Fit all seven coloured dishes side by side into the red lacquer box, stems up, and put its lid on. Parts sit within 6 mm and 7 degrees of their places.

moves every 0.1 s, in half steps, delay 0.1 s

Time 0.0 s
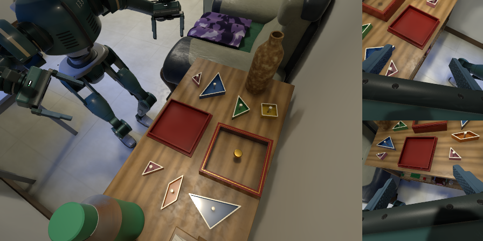C560 R411605334576566501491513401110e302600322 L476619427496562422401510514110e459640517

hold
B504500503
B516499511
B531497521
B545496531
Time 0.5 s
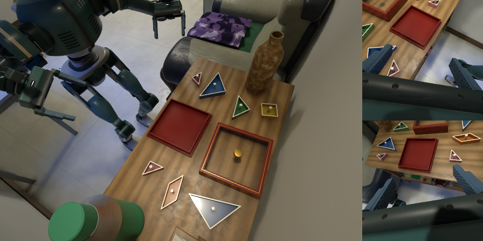C560 R419604331576565503494513401110e311600316 L481619426498562421401510510110e462640516

B554496537
B559496541
B558496540
B553497537
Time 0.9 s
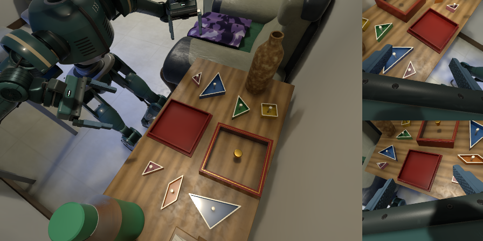C560 R451605323574566512505513401110e345600296 L502619425507562422401510499110e472640512

B544497530
B531498522
B515499511
hold
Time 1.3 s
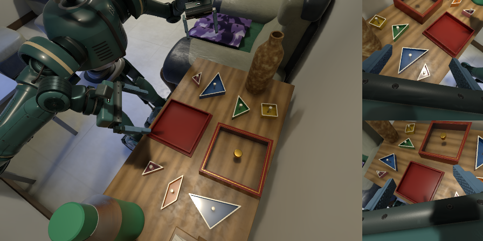C560 R470605320573566517512513402110e364600287 L514620425512562422401510492110e477640510

hold
hold
hold
hold
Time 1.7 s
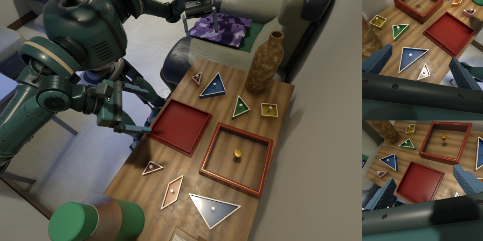C560 R469605321573566517512513402110e365600287 L513619425512562422401510492110e477640510

hold
R503506495499502502460 L502506494502498504460
R512514486500504503460 L506516487506498509460
R525530469500508507460 L512534472512494521460
R536548452499514512460 L518552457521490532460
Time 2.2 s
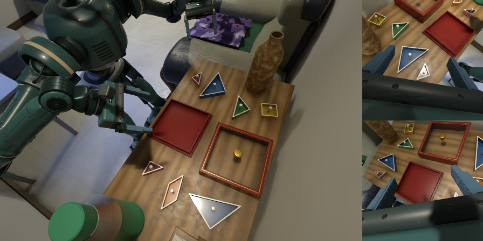C560 R470606319573566516510513401099e367601286 L514621424511564424401507491096e479640510

R546560442500516514460 L523568447531486536460
R550564437500518514460 L524576446534482534460
R551564435498520516466 L526580450539478528500
R551564435498520516500 L527582455544476521500
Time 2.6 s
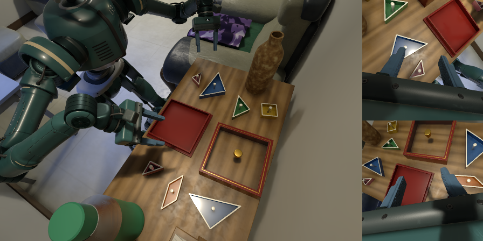C560 R480620306567574507496513401058e379610285 L519636413499581441404483478055e491637495

R551564435497520515500 L527586465542472510500
R550566437497520515500 L527590473536468498500e509512445
R550564437500518514500 L528588481526468487500e496522465
R551564435500518514500 L526578484517472480500e488524482
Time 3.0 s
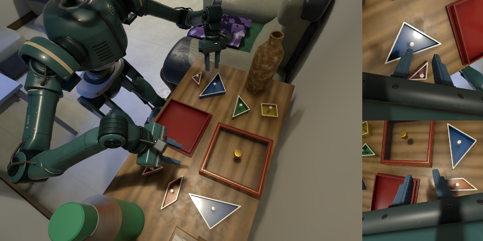C560 R491634293558582498481511402038e391616287 L525655405504594467412487454038e494638483

R549564434497520515500 L519554491508482481500
R551562435497520515500 L511530495502490487500
R549562434497520515500 L506512499
R548562436497520515500
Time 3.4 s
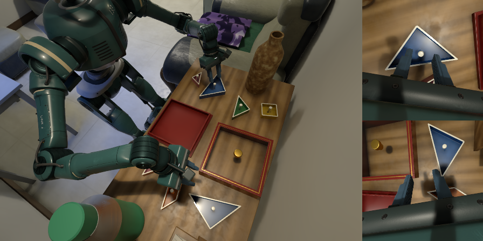C560 R502648279547588490467507406038e406619291 L529665403518595474418500443038e493641482

R547560438498518513500 L500500500500500500500
R546554442498516513500
R540546450497516510500
R531536460497512508500
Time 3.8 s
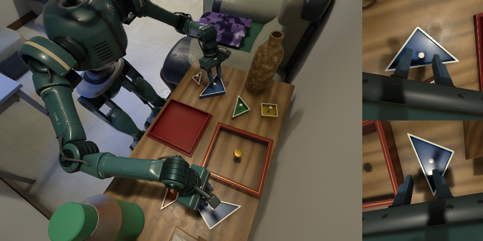C560 R510659268536592485456503410038e418619296 L529665403519595474418500443038e493641482

R520522472498508503500
R510510485499504502500
hold
hold
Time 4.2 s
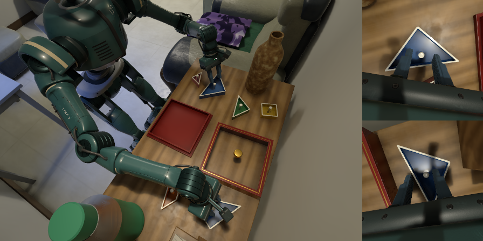C560 R515665262531593482450500413038e429616301 L529665403519595474418500443038e493641482

hold
hold
L499508502
L497516500
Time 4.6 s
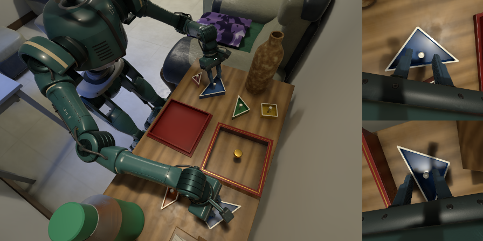C560 R515665262531593482450500413038e428616301 L529666404518595474418500443038e492641482

L497526500
L498532499
L499532502
L499528502500500500470
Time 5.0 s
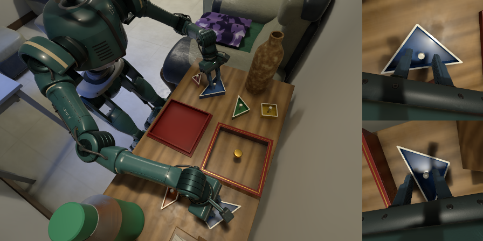C560 R515665262531593482450500413038e428616301 L528671403518595474418500443038e491643483

L500518500
L501508498
hold
hold
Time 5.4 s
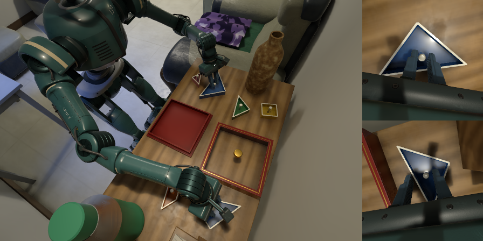C560 R515665262531593482450500413038e428616301 L529674404519595474418500443014e490644484

L500500500500500500493
L500500500500500500493
L500498500500500500493
L500484500
L498466499
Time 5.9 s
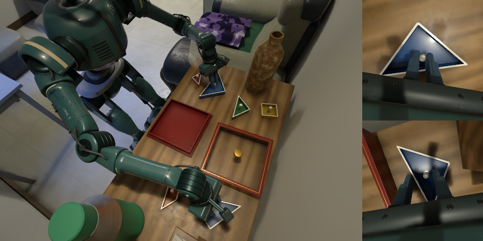C560 R515665262531593482450500413038e428617301 L528673404518595474418500443013e490644484

L498442499
L493428495500498500500
L476430478
L455442460500498500500e521484461
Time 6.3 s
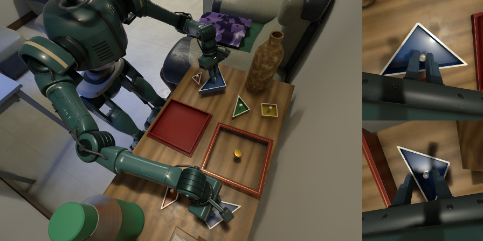C560 R515665262531593482450500413038e428616301 L526660402519595474419500442013e494640480

L438466446500496500500e520484458
L428484439500494500500e520480458
L424496434499494502500e518478454
L424498434499496502500e515478447
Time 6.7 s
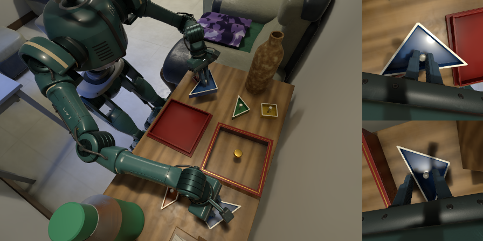C560 R515665262531593482450500413038e428617301 L512656389520595475421500439013e498635471

L423500436500496500500e515476442
L423498436498494499500e514472436
L423498436498494499500e510470431
L423498436499496502500e504468425
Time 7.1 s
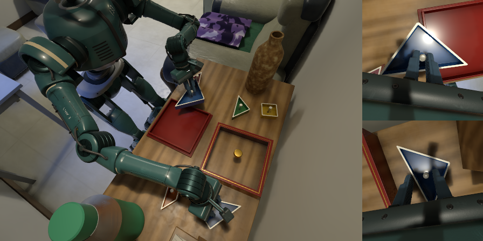C560 R515665262531593482450500413038e428617301 L496656375521595476424500436013e501630457

L428500439499496502500e494478425
L433502445500496500500e489482429
L452502461500496500500e493482448
L473502479e500482476
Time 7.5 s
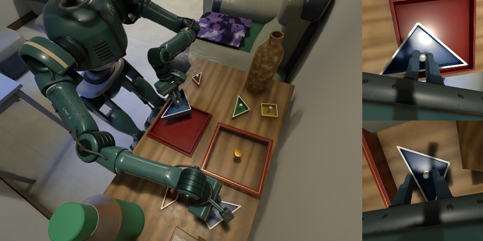C560 R515665262531593482450500413038e428617301 L482656364522595477426500433013e500625442

L491500491
hold
L500498500
hold
hold
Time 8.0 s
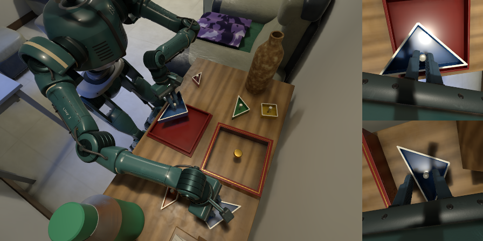C560 R515665262531593482450500413038e428617301 L481657363521595476426500433013e500624441

hold
L492498497
L483498493
R500502497 L471500489
L465502487
R500506500 L462504488
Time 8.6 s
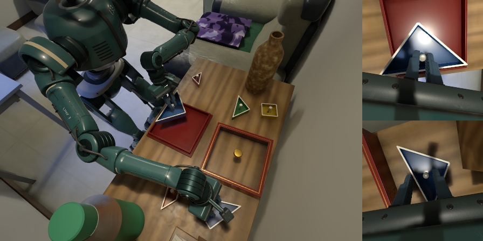C560 R514665262531593482450500413038e429617301 L477657361521595476426500433013e498624437

R499510502 L466508488e493492478
R499516502 L476514493e499488487
R498518499 L488520496e501492496
R500524500 L494528498e500504503
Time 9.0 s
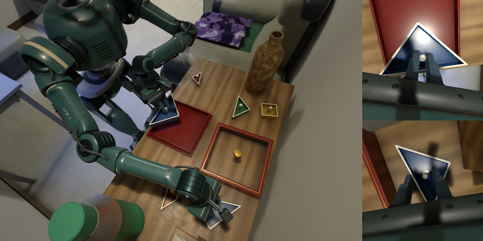C560 R514668262531593482450500413038e428618301 L471659359521595476426500433013e497623434

R500526500 L497534500
R500528500 L499536502
R500524500 L499534502
R500520500 L496530502
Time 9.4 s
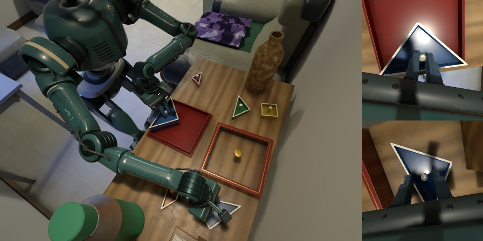C560 R514673262531593482450500413038e429620303 L470666359521595476426500433013e496626435

R500516500500500500470 L496524502
R500510500 L499514502
R500506500 L502508501500500500525
L500504500
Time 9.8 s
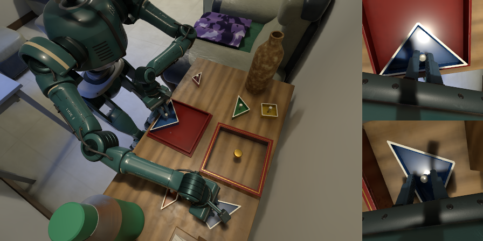C560 R514676262531593482450500413021e429620303 L469671359521595476426500433013e496628436

hold
R500502500500500500493
R500502500500500500493 L500502500
R500498500500500500493 L500500500
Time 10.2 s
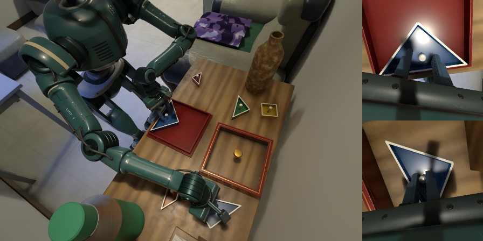C560 R514676261531593482450500413013e429620303 L469671359521595476426500433038e496628436

R500484500 L500488500
R499466502 L502474501
R500440503 L504464508
R499426509500502500500 L510462517
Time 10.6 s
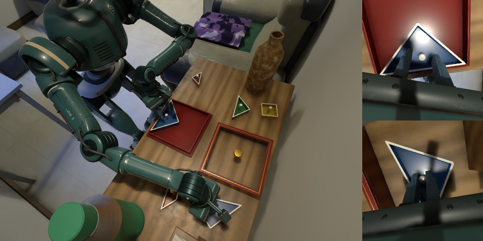C560 R514672262531593482450500413013e428619302 L470668360521595476426500433038e497626436

R494426533 L525470540500502500500
R485440558500504500500 L541484563
R483464583500506500500 L550494578500504500500
R479484598500508500500 L553500584
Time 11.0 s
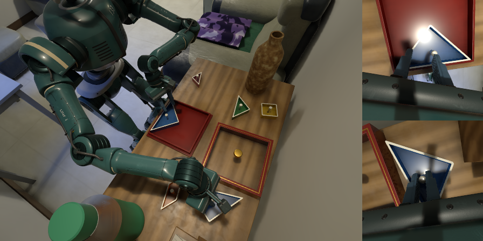C560 R512658270531593481448500414013e422617297 L476663370521595476425500434038e502624449

R476498606502508501500 L556502587502504501500
R476502606502506501500 L556500587500504500500
R478502607502506501500 L556500587500504500500
R478502607500508500500 L555500585502504501500
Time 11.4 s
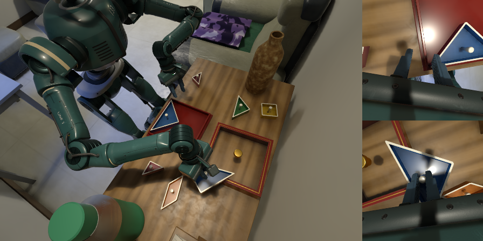C560 R509657289530593480444500417013e419621297 L486663386520595475423500436038e505622467

R478500607500508500500 L555500585502504501500
R479502605502508501500 L555502588
R479500605502508501500 L556500587500502500500
R478500607500506500500 L554502583500504500500
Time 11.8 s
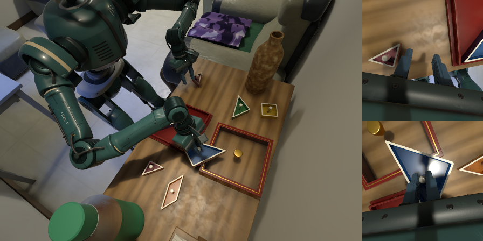C560 R503657314528593478439500421013e421626300 L499663407519595475421500438038e500617497

R478500607500506500500e531502522 L543506567
R479500605500508500500e537480517 L531512549503502500500
R479500603502508501500e544464514 L516514526
R476500603502506501500e549456518 L506516509500500500500
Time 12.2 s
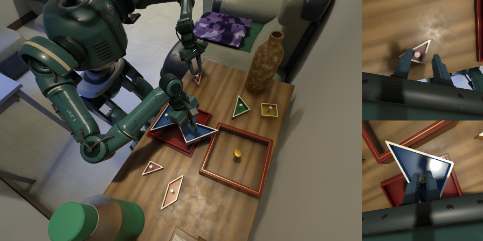C560 R499657337528593476435500424013e429623304 L508664419519595475420500440038e494614508

R477500601500506500500e555454527
R479500598500508500500e556454535
R482502580e549462538 L500500500
R487504560502504501500e535470527
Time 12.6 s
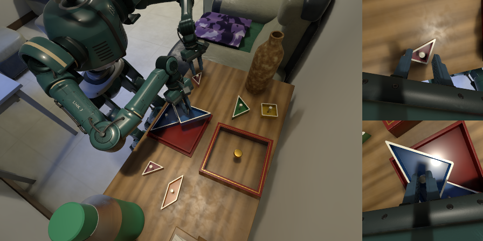C560 R494657358526593475431500428013e440614311 L508666420519595475420500440038e494614508

R491506533e521486519
R498506513500502500500
hold
hold
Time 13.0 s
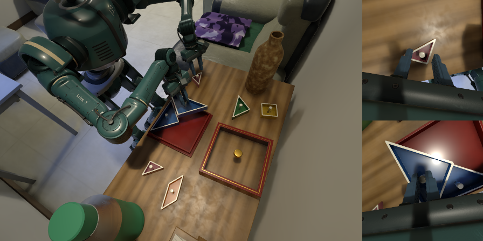C560 R493659365525593474430500429013e443612313 L508666420519595475420500440038e494614508

hold
R503506495 L498504499
R506514492500498500500 L498508499
R505526493 L498514499
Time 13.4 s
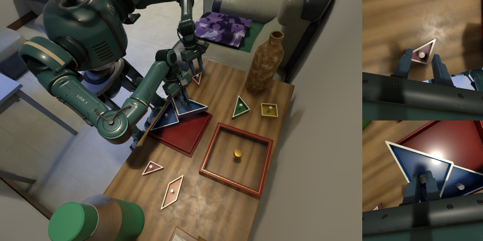C560 R494660364526593475430500429013e442613313 L508667420519595475420500440038e494615508

R502534497 L498518499
R500542500 L497524500
R498542503 L499526502
R497534505 L500522500
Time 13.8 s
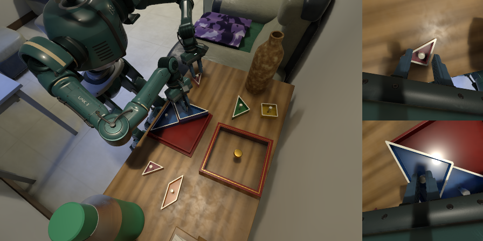C560 R494669364526593474430500428013e441617313 L507672420519595475420500440038e494617508

R497526505 L500516500500500500470
R498514503 L500512500
R499508502500500500525 L500508500
R499504502
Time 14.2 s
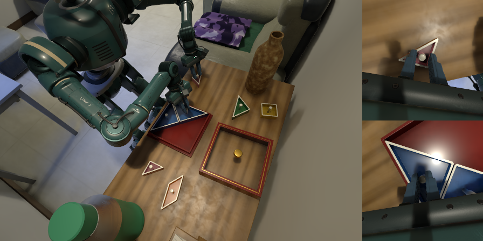C560 R494673364526593474430500429013e441619314 L507674419519595475420500440015e493618508

R500502500
L500500500500500500493
L500500500500500500494
R500500500 L500496500500500500494
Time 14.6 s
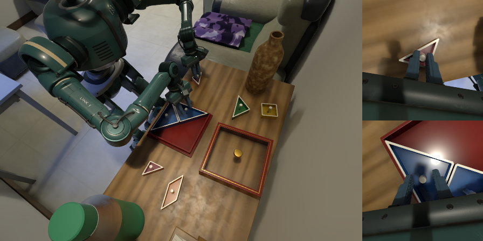C560 R494673364526593474430500428038e441619314 L507674419519595475420500440013e493618508

R500494500 L500482500
R498486496500500500507 L500464500
R494462484502502501500 L500446497
R487440466 L498432489500502500500e514474490
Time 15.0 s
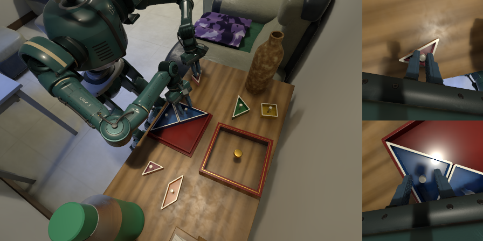C560 R493671364525593474430500429045e441618314 L507669420519595475420500440013e494616508

R478432445503502502500 L492432463500504500500e528480464
R469442429505502503500 L485444435500508500500e539492435
R466458417505502506500 L479468412500510500500e543504408
R463470410505500506500 L477488398500510500500
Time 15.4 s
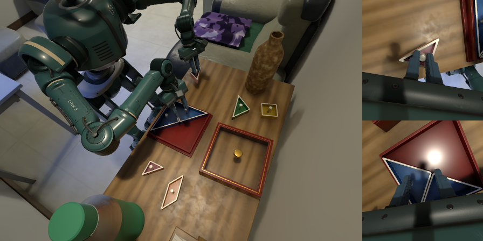C560 R488658351523594477429500430045e434612304 L505657410518595474418500443013e499613501

R463474407500498503500 L474498391500512500500
R464474408497496498500 L474500391501512498500
R467474408 L474500391500512497500
R467474405497498498500 L474498391498512499500
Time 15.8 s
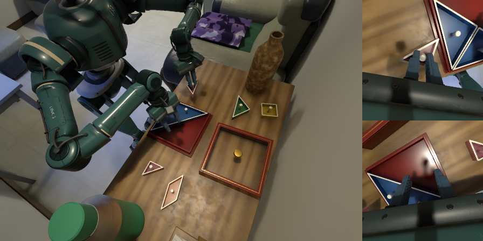C560 R480652332524595478430500428045e417608292 L500656387515595474413500450013e506615477

R467474405 L473498393498512499500
R468476406e416474477 L475500394498512499500
R469480412500502500500 L476500392498512499500
R472484421 L477500398500512500500
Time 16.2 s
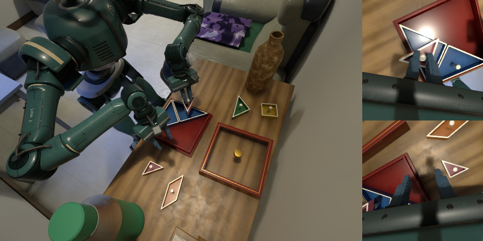C560 R473646309524594477431500428045e394602285 L494656361513595472409500459013e505616448

R482490450 L481504416500510500500
R493496478 L487508439498508499500
L493512468
L498512489
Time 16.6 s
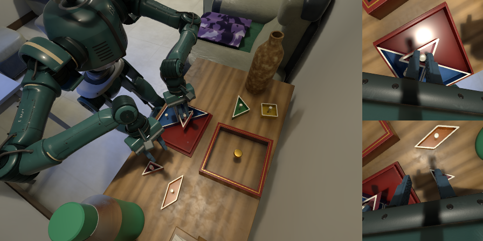C560 R470645302524594477430500428045e389601284 L491657348511595471406500465013e501615436

hold
hold
L502500501
hold
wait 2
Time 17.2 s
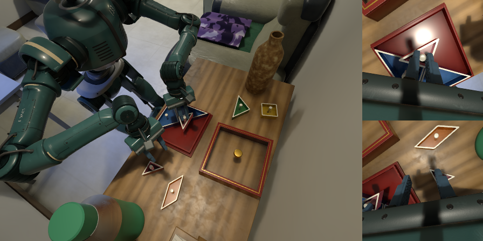C560 R470645302524594476430500428045e389601284 L491659347511595471406500465013e500616436

L500506500
L500512497
L500524497
L498534499
L499540502
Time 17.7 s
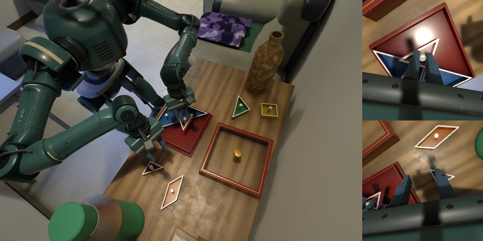C560 R470645302524594476430500428045e389601284 L491663347511595471407500464013e500618435

L499538502
L499532502
L499524502
L500514503
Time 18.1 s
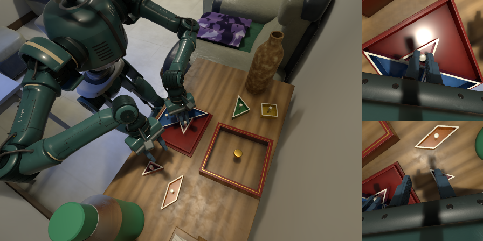C560 R470645302524594476430500428045e389601284 L490670347511595471407500464013e499621436

L502508501500500500525
hold
L500502500
hold
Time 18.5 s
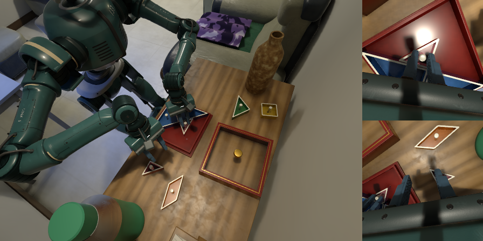C560 R470645302524594476430500428045e389601284 L491672347511595471407500464022e499622436

L500498500
L500484500
L500466500500500500507
L502446501
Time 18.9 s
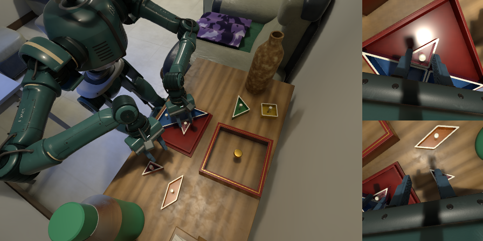C560 R470645302524594476430500428045e389601284 L491670347511595471407500464038e499620436

L506434509
L522436528
L538450549499500502500
R500500500 L553472570
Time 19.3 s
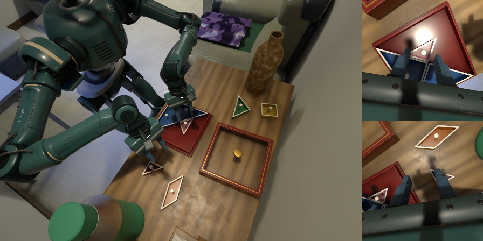C560 R470645302524594476430500428045e389601284 L494657351511595471406500465045e503614442

L561490583498500499500
L563498587498500499500
L563500587
L565500585
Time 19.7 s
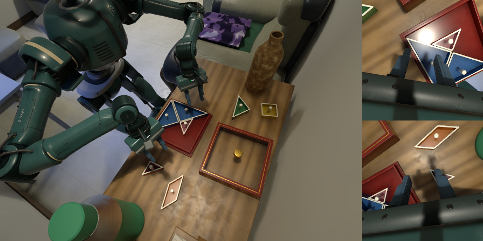C560 R470645302524594476430500428045e389601284 L506654369512594469406500465045e507614461

L565502585500500500500
L560502582
L554500575498500499500
L539500552
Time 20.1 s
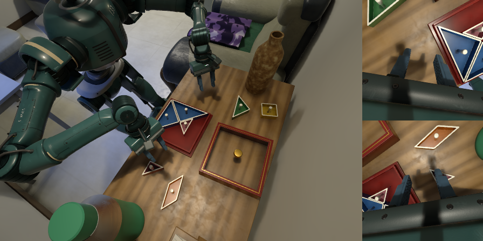C560 R470645302524594476430500428045e389601284 L520654386512594468406500465045e506613479

L524500529
L509500511
hold
hold
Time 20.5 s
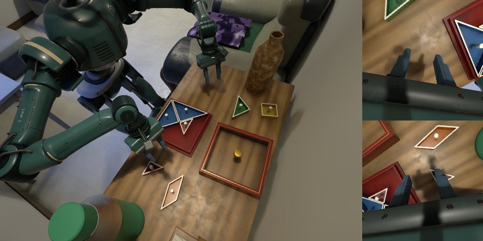C560 R470645302524594476430500428045e389601284 L524654392512594468406500465045e506613483

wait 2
B499500499
B499500491
B498499477
B497498461
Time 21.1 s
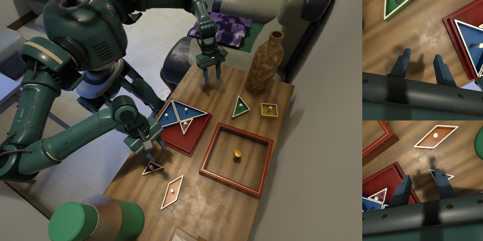C560 R468645301524594476429500430045e385601285 L523654390512594468406500466045e507613480

B496497447
B495497437
B494497431
B494497429
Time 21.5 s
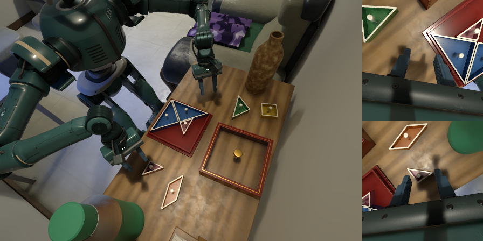C560 R449645292520594473420500440045e366601287 L516654373507594467402500480045e512613465

B495497431
B495497438
B496497449
B497498463
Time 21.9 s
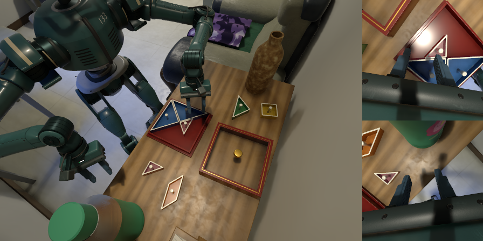C560 R417645284514594469409500459045e333601298 L500654347500594466400500502045e516613436

B499499479
hold
hold
hold
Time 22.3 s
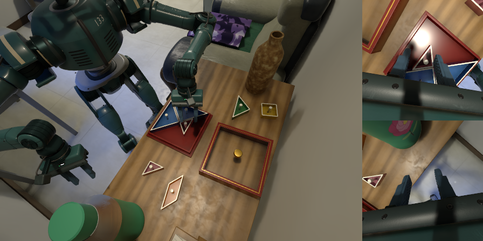C560 R409645283512594468407500464045e328601300 L495654342498594466400500507045e517613432

hold
hold
R509502501499496502493 L508500503500496500493
R523504502496490502500 L520502509498490499500
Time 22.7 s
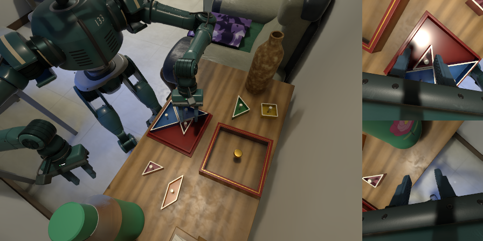C560 R410645283512594468407500463039e329601300 L496654342498594466400500506045e517613432

R552510503491476506500 L545504520496476499500
R580516505489462509500 L568506531494462498500
R600522507488452514500 L585508539494454498500
R607524508490446517500 L594508540494450498500
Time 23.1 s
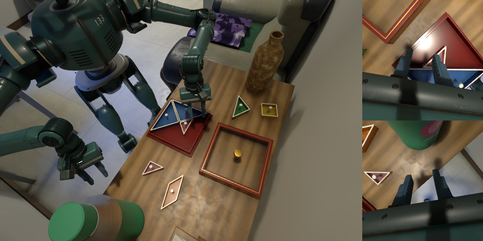C560 R422648283514593465417492445038e337603297 L506655347507593463401501486038e518613438

R610524507494444518500 L598506542496448499500
R611524506500444517500 L598506542497448500500
R611526503504444515500 L596506541497448500500
R609528499507446510500 L596508541499448502500
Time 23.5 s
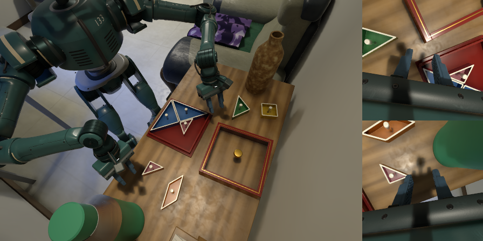C560 R449654285515594471452481415038e366605296 L529657357522592467416500446038e518613449

R609532492512452501500 L593514542500448503500
R608536483516458492500 L592520543503448502500
R597540471518468478500 L583528542505452503500
R580540464518476471500 L572528537503460502500
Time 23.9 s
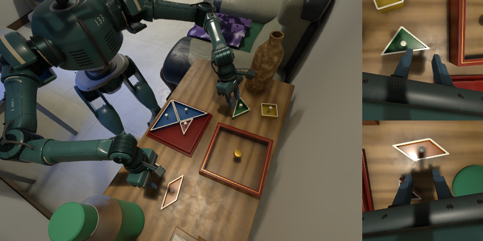C560 R471661282526596487480492402038e382609300 L549661366530593478442499418038e518613451

R552530468512486476500 L549522525502472501500
R528516481504494483500 L527512514502484501500
R511504491
L502500501
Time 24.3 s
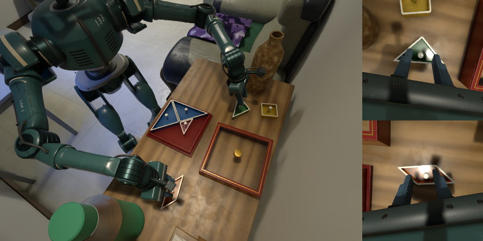C560 R478666277538592494486499401038e386613302 L556664369531594484454500411038e518614450

hold
hold
L497508500
L496518499
L496530499e500504497
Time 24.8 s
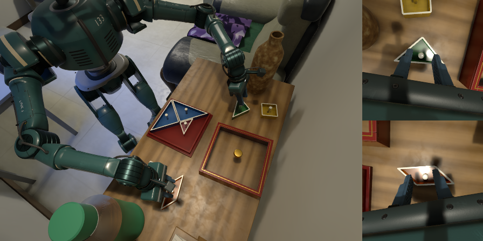C560 R478666277539592494486499401038e385613302 L556665369531594484454500411038e518614450

L498536499
L498534499
L497532500500500500470
L500522500
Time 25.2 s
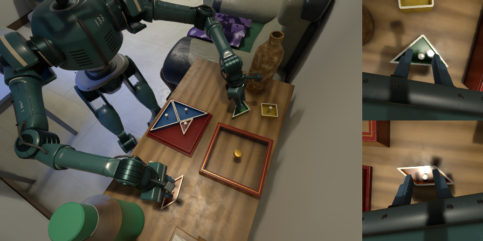C560 R478666277539592494486499401038e385613302 L555672369531594484454500411038e517617450

L500510500
L500502500
L500500500500500500483
hold
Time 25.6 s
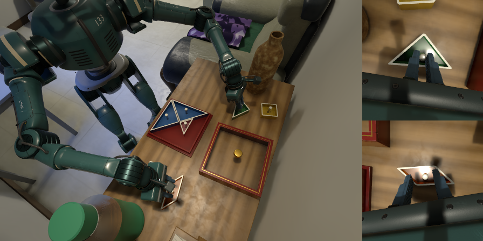C560 R478666277539592494486499401038e385613302 L555674369531594484454500411013e517617450

L500498500
L500484500
L500464500
L498440499
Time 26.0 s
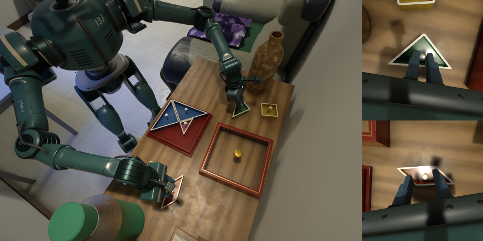C560 R478666277539592494486499401038e385613302 L555672369531594484454500411013e517617450

L492428494500504500500
L471430479500512500500
L445440463500522500500
L421464449500530500500
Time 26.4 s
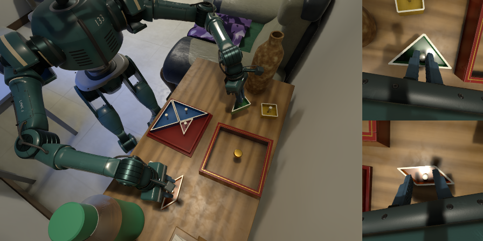C560 R478666277539592494486499401038e385613302 L549657365530594481447500415013e518612449

L408484440500536500500
L402498438500540500500
L402500438500540500500
L400500437500540500500
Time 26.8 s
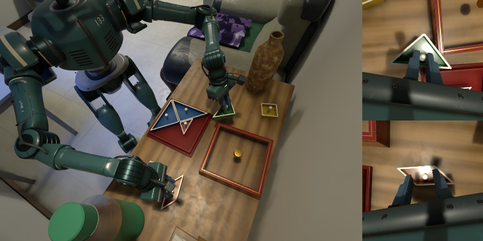C560 R478666277539592494486499401038e385613302 L529655352524593474425501433013e518613441

L400498437500540500500e493502448
L400500437499540502500e491500444
L402500438499540502500
L402500440500540500500
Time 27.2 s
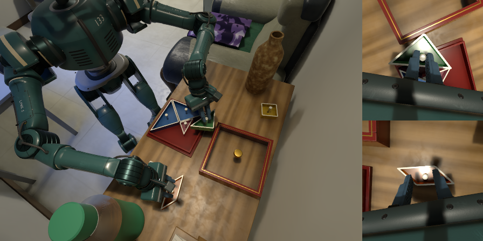C560 R478666277539592494486499401038e385613302 L508655339515593468409500458013e516614429

L404498442500538500500
L422502452500532500500
L444504465500524500500
R500500500 L469506481
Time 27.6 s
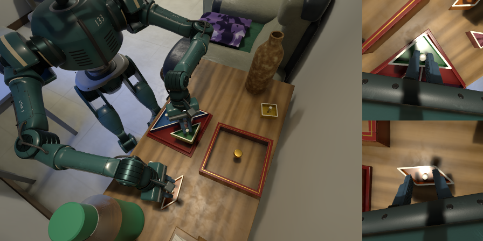C560 R478666277539592494486499401038e385613302 L492656329508594466402500479013e512614419

L487506494500504500500
hold
hold
hold
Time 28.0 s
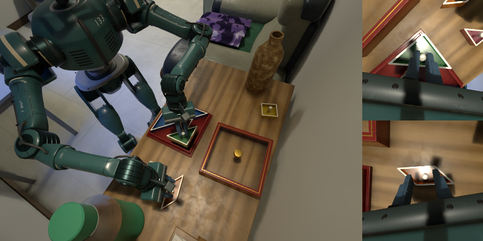C560 R478666277539592494486499401038e385613302 L489657328506594465401500483013e511615417

L500500500
hold
R500502500 L500504503
R500504500 L501508506
R499508502 L503514507
R499512502 L503522507
R498518499 L501530506
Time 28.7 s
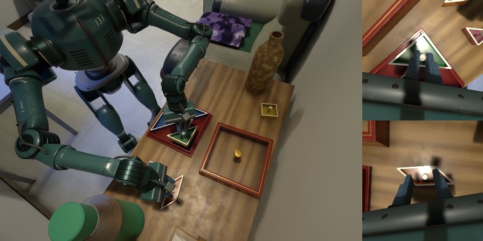C560 R478667277539592494486499401038e385614302 L490659329506594465402500483013e511617418

R500524500501500498500 L500536503
R500528500 L501538498
R500528500 L500538497
R500524500 L501530496
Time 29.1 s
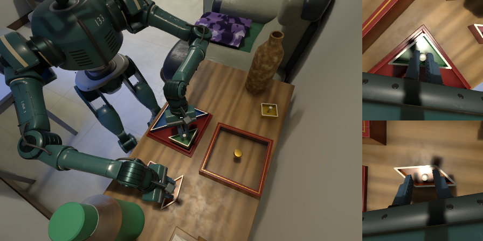C560 R478672277539592494486500401038e385616303 L490667329506594465402500483013e510620419

R500518500500500500470 L501522498
R500512500 L501514498
L501508498500502500525
R500502500
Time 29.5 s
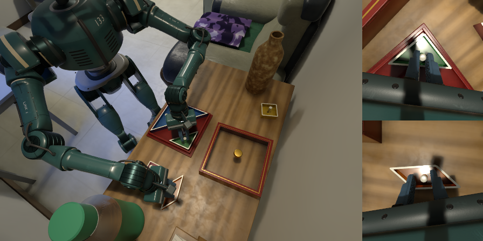C560 R478676277539592494486500401020e386618304 L490671328506594465401500483013e510622419

L500502500
hold
R500502500500500500493 L500502500
R500502500500500500493
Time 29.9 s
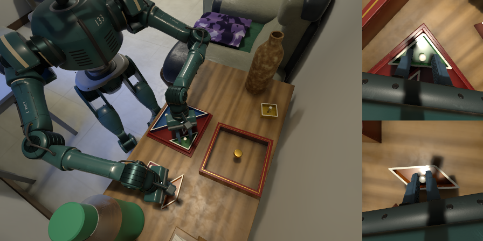C560 R478676277539592494486500401013e386618304 L490672328506594465401500484038e510622419

R500492500 L500494500
R500476500 L500480500
R500452500 L503466502500498500500
R500432503 L509456504500494500500
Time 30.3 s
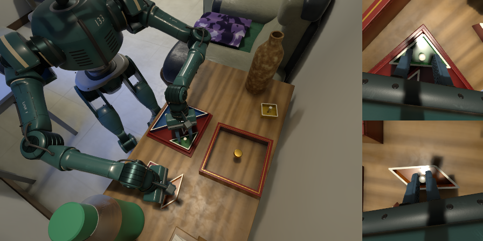C560 R478671277539592494486500401013e385616303 L490668329506594465401500483038e510620418

R508426520500502500500 L529460511497488500500
R518432547500504500500 L558474519497480500500
R528452571500506500500 L581488528498472499500
R534476590500508500500 L591496530498466499500
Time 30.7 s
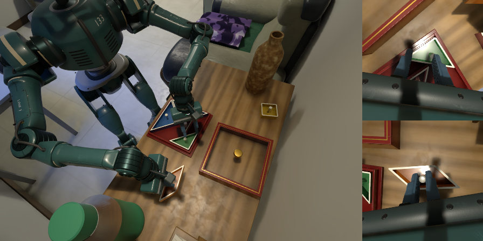C560 R481657286539592493483500401013e386610302 L501662332511593465405500470038e513617424

R537494603502508501500 L594500533497464498500
R541498605500508500500 L596500534497464498500
R541498605500508500500 L598498535497464498500
R539500604500508500500 L596498534497464498500
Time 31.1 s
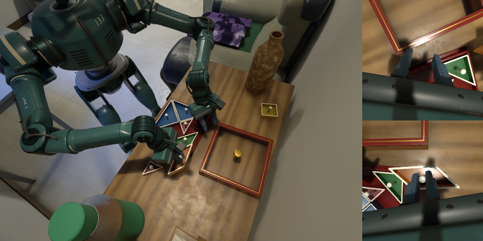C560 R490656308538592491477500403013e394610306 L522662339521592468416500445038e516617431

R539500604500508500500 L596500534497464498500
R539500604500508500500 L596500534498464499500
R539500604500510500500 L597500537498464499500
R537498603500510500500 L595498536498464496500
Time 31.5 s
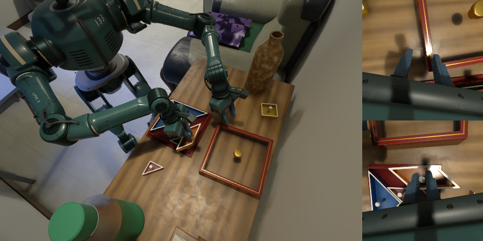C560 R498657330537592488470500405013e406610315 L542662347530592473434500425038e517616436

R534500590500508500500 L595498536498464496500
R527504573500506500500 L595498536498464496500
R518506547 L595498536498464496500
R509508521 L592498536498464496500
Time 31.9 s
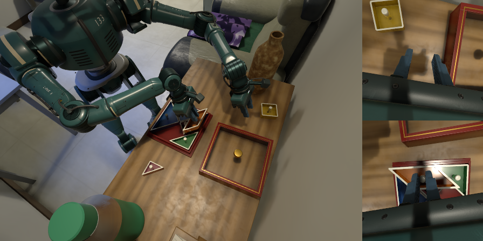C560 R504657346536592486466500406013e415609324 L563662354538590481456500410038e517614435

R502506504501500498500 L592500536499464494500
L592500536501466496500
L581502531500470497500
L561510524500476497500
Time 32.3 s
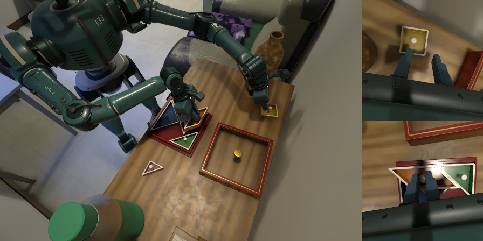C560 R505658346537592487466500406013e415610324 L582662362543590491480500402038e516612429

L538518515500486497500
L515520506500494497500
L503516502
hold
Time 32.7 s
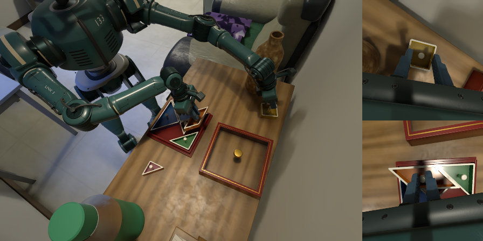C560 R505658346537592487466500406013e415610324 L587666364545589494487500401038e515613425

hold
hold
R498506499500502500500 L501502498
R500514497 L500508497
R500528497 L500514497
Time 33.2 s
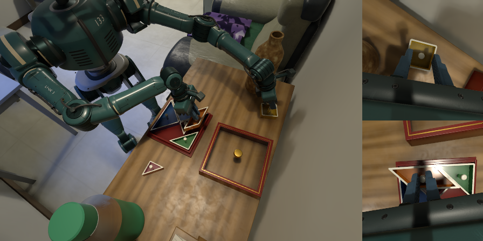C560 R504658346537592487465500406013e415610324 L587666364545589494487500401038e515613425

R501536498 L500520497
R500542500 L500526497
R499544502 L498528499
R500536500 L499524502
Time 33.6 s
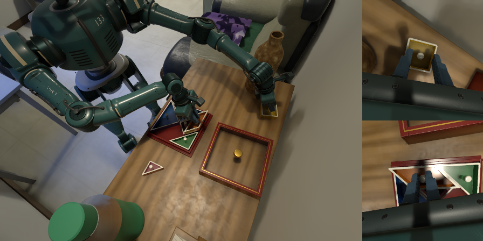C560 R504667346537592487465500406013e415615325 L587671363545589494487500401038e514615424

R500526500 L500518500500500500470
R502514501 L500512500
R499508502500502500525 L500506500
R500504500 L500502500
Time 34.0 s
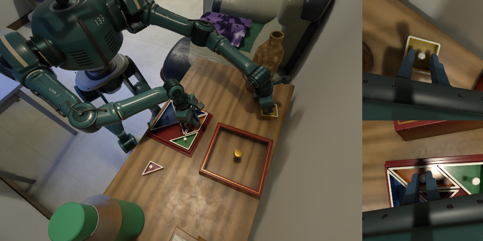C560 R505672346537592487465500406013e415617326 L586675363545589494487500401020e513616423

R500502500
R500502500
L500500500500500500494
L500500500500500500494
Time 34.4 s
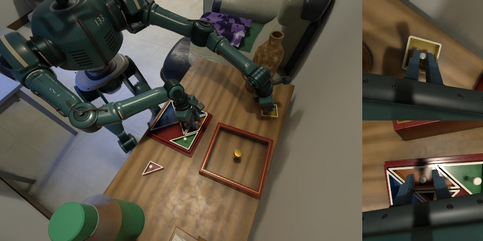C560 R505673346537592486464500407038e415617326 L587675363545589494487500401013e513616423

R500498500 L500498500
R500488500 L500484500
R498476499 L498464499
R492466494500498500500 L498440499
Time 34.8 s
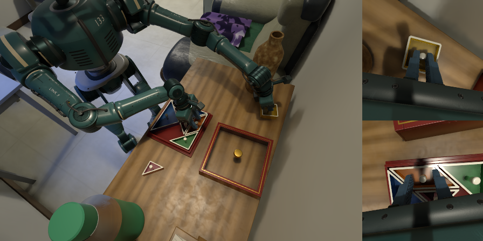C560 R504670346537592486464500407038e415616326 L586671363545589494487500401013e514615424

R483462486500496500500 L492426497500502500500
R461472462500490503500 L469428492500510500500
R440486443500486503500 L439440486500518500500
R426496428500482503500 L413464480500524500500
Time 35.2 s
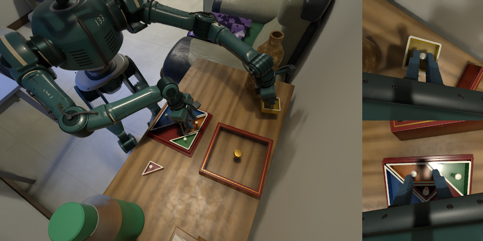C560 R497664339537592489470500405038e407613316 L580657362545589491480500402013e517611431

R421500424502480504500 L397486476499530502500
R418502425502482504500 L390500476500532503500e505504541
R418500425502482504500e411490449 L388502474502534501500
R420500423501480506500 L386502473502534501500
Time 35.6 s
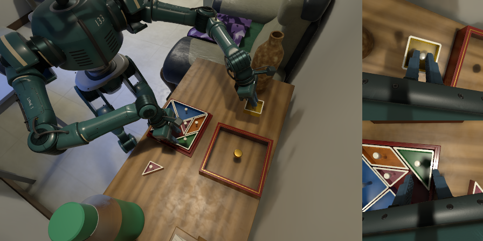C560 R480664323536593494484500401038e388613304 L557655357542589481458500409013e518611440

R420500423499480504500 L385502475500532503500
R418502425500482503500 L387504476499532502500
R422502427502482504500 L388502474500534500500
R437508440502486504500 L386502473502534501500
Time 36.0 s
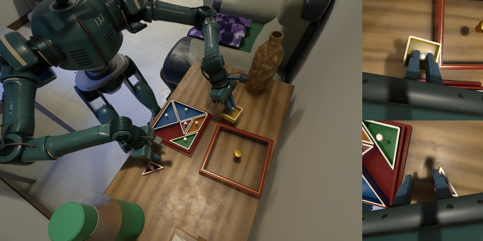C560 R462664306534594499498500400038e369611297 L534655352536589472438501422013e518613441

R457514457500490503500 L385500475500534503500
R477516477 L387500476499532502500
R491514491499498502500 L387500476500532500500
R498510499 L387500476500532500500
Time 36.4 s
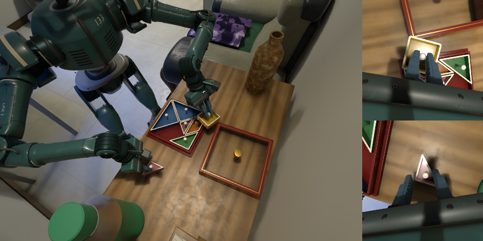C560 R456667300533594501503500400038e363612297 L510655347528589464421500439013e517615437

L387500476500534500500
L389500477500534500500e490504456
L392502480502530501500e488504452
L411508483500524503500e487506459
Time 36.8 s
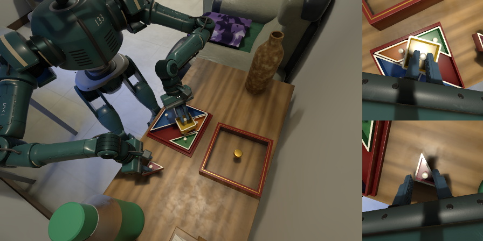C560 R456668300533595501503500400038e363612297 L489655342520589459409501457013e515617430

L438514488499518502500e488512472
L467516494500510500500
L488514499500504500500
L498508499
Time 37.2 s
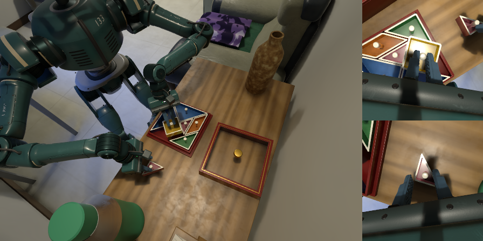C560 R456668300533595501503500400038e364612297 L477658340515589457405500468013e513619424

hold
hold
hold
R500504500 L499506502
R500508500 L498514503
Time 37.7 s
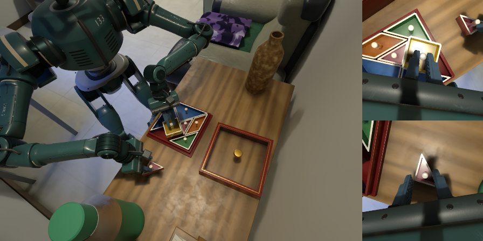C560 R456668300533594501503500400038e364612297 L477659340515589457405500468013e513620424

R500512500 L498524503
R500518500 L499532502
R500522500 L502538501
R500524500 L502540501500502500500
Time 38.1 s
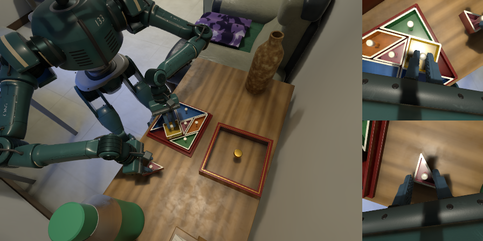C560 R456672300533595501503500400038e364614297 L477665340515589457405500468013e512623425

R500522500 L503534502
R500518500500500500470 L502524501
R500510500 L502514501
R500506500 L500506500500500500525
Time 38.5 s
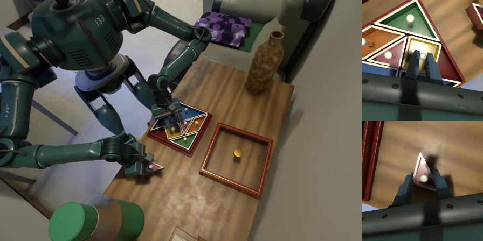C560 R456675300533595501503500400028e364615297 L477671341514589457405500468013e511625426

L500504500
hold
hold
R500500500500500500494
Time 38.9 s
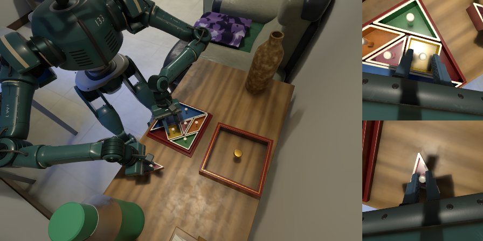C560 R456676300533595501503500400013e364616297 L477672341514589457405500468038e511625426

R500500500500500500494
R500498500 L500498500
R500490500500502500500 L500484500
R501478498500504500500 L500468500500500500520
R502452501500514500500 L504448498
R502428504500526500500 L512438494500498500500
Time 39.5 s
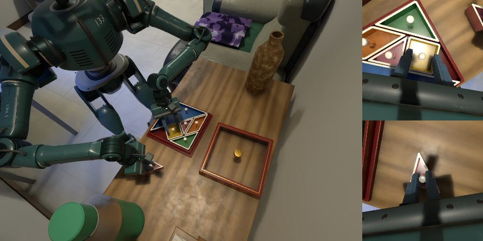C560 R456672300532595500500500400013e364614297 L477667341514589457405500469047e512623425

R494418515500534500500 L534444483500496500500
R486424530500536500500e497462493 L559460468498496499500
R486442544500536500500 L579478458498494499500
R492462556500538500500 L587492454498494499500
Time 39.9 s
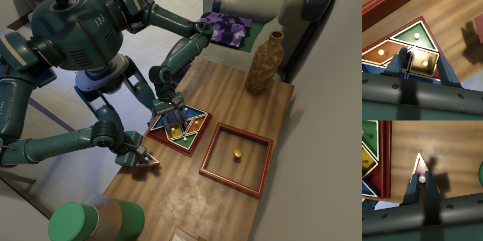C560 R455656305532594492476500403013e364606296 L486657336516589457406500466058e513618424

R510488569500538500500 L591498452498494499500
R528506574500538500500 L592500453497494498500
R535520582500538500500 L594500451497492498500
R533526585500538500500 L592500450497492498500
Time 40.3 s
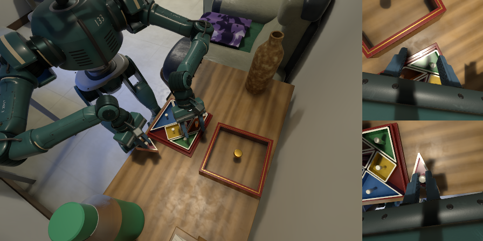C560 R457654317529594485453500412013e372607297 L503656327518588457407500462058e513616422

R527528586500536500500 L591498452497494498500
R523526578500532500500 L591498452497494498500
R515516552500520500500 L591498452497494498500
R507506522 L587500454497494498500
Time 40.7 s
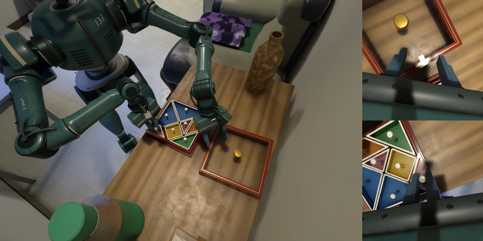C560 R463659335524594477432500427013e389611304 L523656316520587456409500458058e511614415

L571504462500494497500
L552506471500496497500
L529508484
R499500502 L509508494498498499500
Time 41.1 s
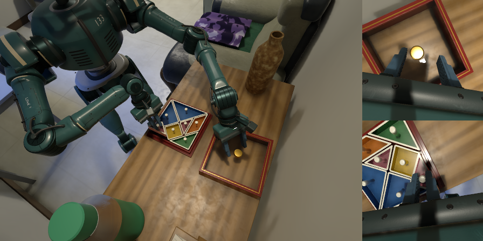C560 R464660338523594477430500429013e392612305 L539657308523587456411500454058e505611403

L501506498
R500500500
hold
hold
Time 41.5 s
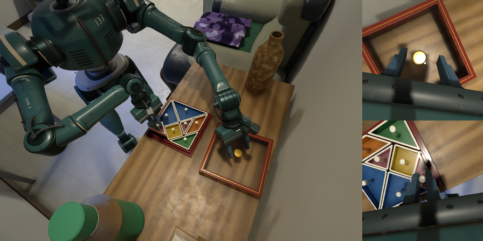C560 R464660338523594477430500429013e392612305 L540658307523587456411500454058e504612403

R498506499500502500500 L499504502
R497512498 L499508502
R497524498 L500514503
R498532499 L500518503
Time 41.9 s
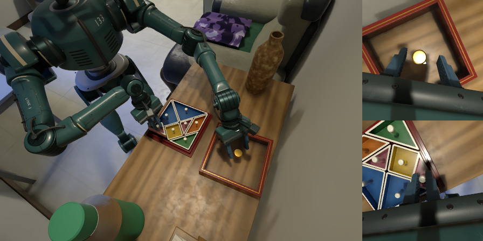C560 R464663338523595477429500430013e391614305 L539660308523587456411500454058e504612404

R500538500 L500524503
R500538500 L499526502
R500530500 L499522502
R500522500 L500518500500500500464
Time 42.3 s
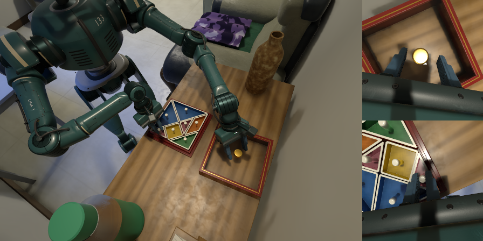C560 R464671338523595477429500430013e391617306 L539665308523587456411500454058e504615404

R500514500 L500512500
R500508500500500500525 L500506500
L500502500
R500504500 L500502500500500500463
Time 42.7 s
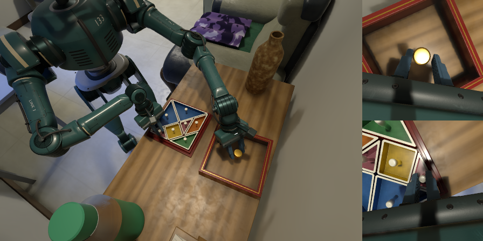C560 R464673338523594477429500430018e390618306 L540666308523587456412500453032e504615404

hold
R500498500 L498498499
R500482500 L498484499
R500462500500500500507 L498466499
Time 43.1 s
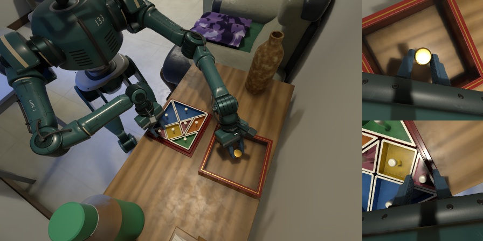C560 R464672337523594477429500430038e390618306 L539666308523587456411500454031e504615404

R498438499e504462491 L498438499
R495418494 L494422505
R482408477 L473424520498502499500
R466412458 L452440537
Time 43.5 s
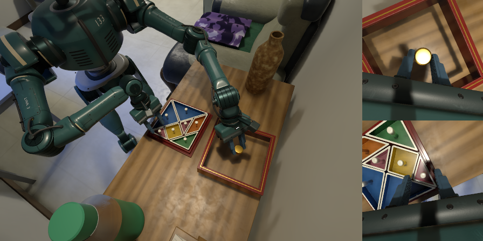C560 R462656335523594477429500430045e389609303 L537652310523587456411500454031e507610407

R449430437498502499500 L432466550499502502500
R440450423 L421486559499504502500
R436474420 L415500565
R442492427 L415500565500504500500
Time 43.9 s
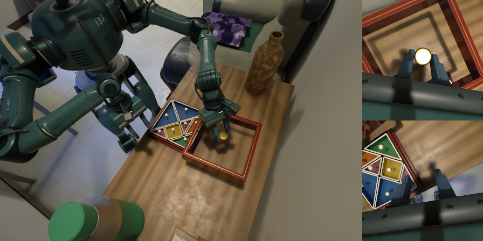C560 R450644320524594476428500430045e373604297 L521648322523586455410500456031e514611421

R458502448 L415500565500504503500e516502550
R476502471 L415500565500504503500
R490500490 L415500565
R497500498 L414500566500504500500
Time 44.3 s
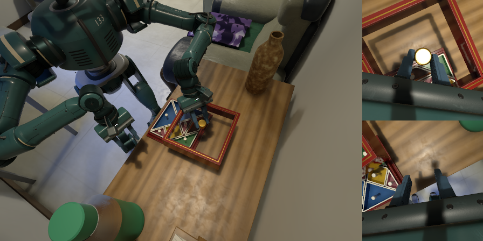C560 R444644313524594476428500430045e363603295 L503647336522586455410500457031e516612430

L415500565
L419500562
L432506550500502503500
L450510536500504503500
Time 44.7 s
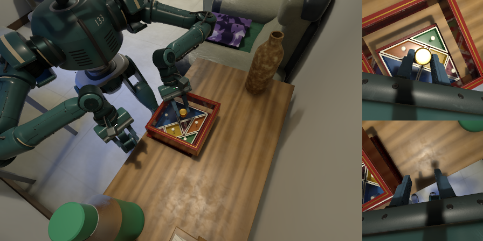C560 R444644313524594476428500430045e363603295 L488648348521586454409501459031e517614434

L473512520
L490512507
hold
hold
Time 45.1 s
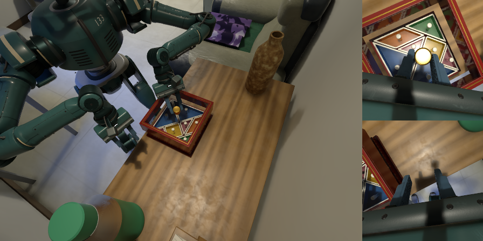C560 R444644313524594476428500430045e363603295 L484650351520587454408500460031e517616436

L500498500
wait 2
L500504503
L502510504
L503522502
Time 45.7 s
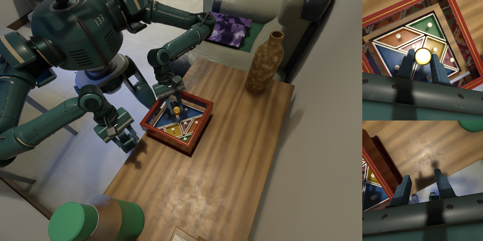C560 R444644313524594476428500430045e363603295 L484652352520587454408500460031e517616436

L502530501
L500536503e497510505
L500536503e497510505
L500530500e496510502
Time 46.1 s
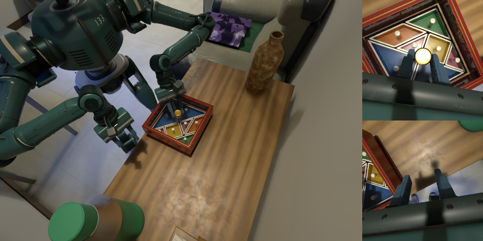C560 R444645313524594476428500430045e363604295 L484659352520587454408500460031e516619438

L499522502
L499512502
L499508502500500500527
hold
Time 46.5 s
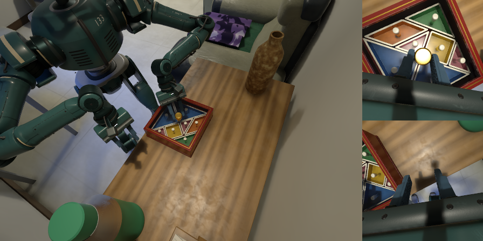C560 R444644313524594476428500430045e363603295 L484663352520587454408500460033e516620438

L500504500
hold
L500498500
L500482500
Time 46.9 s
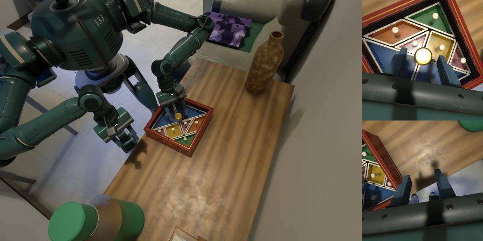C560 R444644313524594476428500430045e363603295 L484663352520587454408500460058e515621438

L500464500500500500512
L500440500
L503420502
L515414513
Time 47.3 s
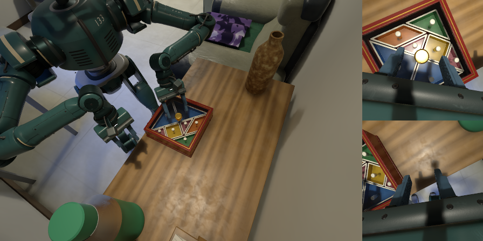C560 R444644313524594476428500430045e363603295 L484651352520587454408500460070e517616437

L529422525
L543444536500498500500
L550466540
L540484533
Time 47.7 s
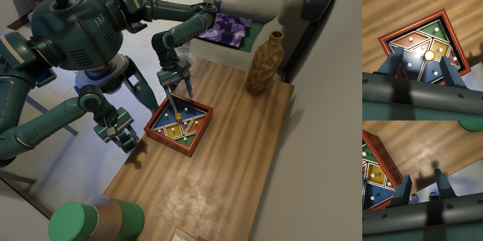C560 R444644313524594476428500430045e363604295 L492639359520586454409500460070e519609446

L523496519
L510502507
hold
L500500500
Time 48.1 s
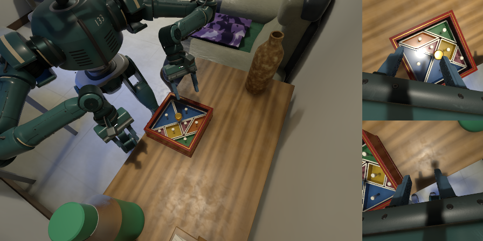C560 R444644313524594476428500430045e363603295 L496638362520587454408500460070e519608451

hold
hold
hold
hold
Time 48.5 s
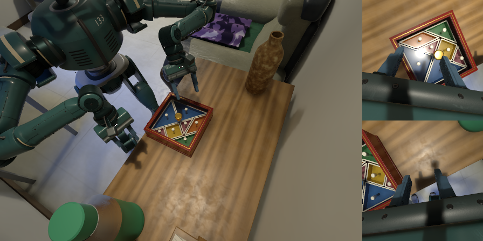C560 R444644313524594476428500430045e363603295 L496638362520587454409500460070e519608451

hold
hold
hold
hold
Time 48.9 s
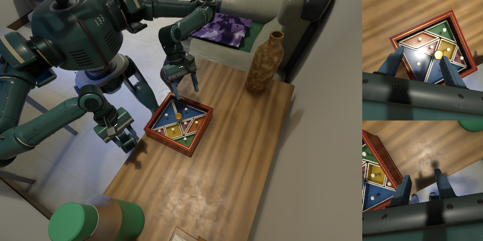C560 R444644313524594476428500430045e363603295 L496638361520587454409500460070e519608450

done
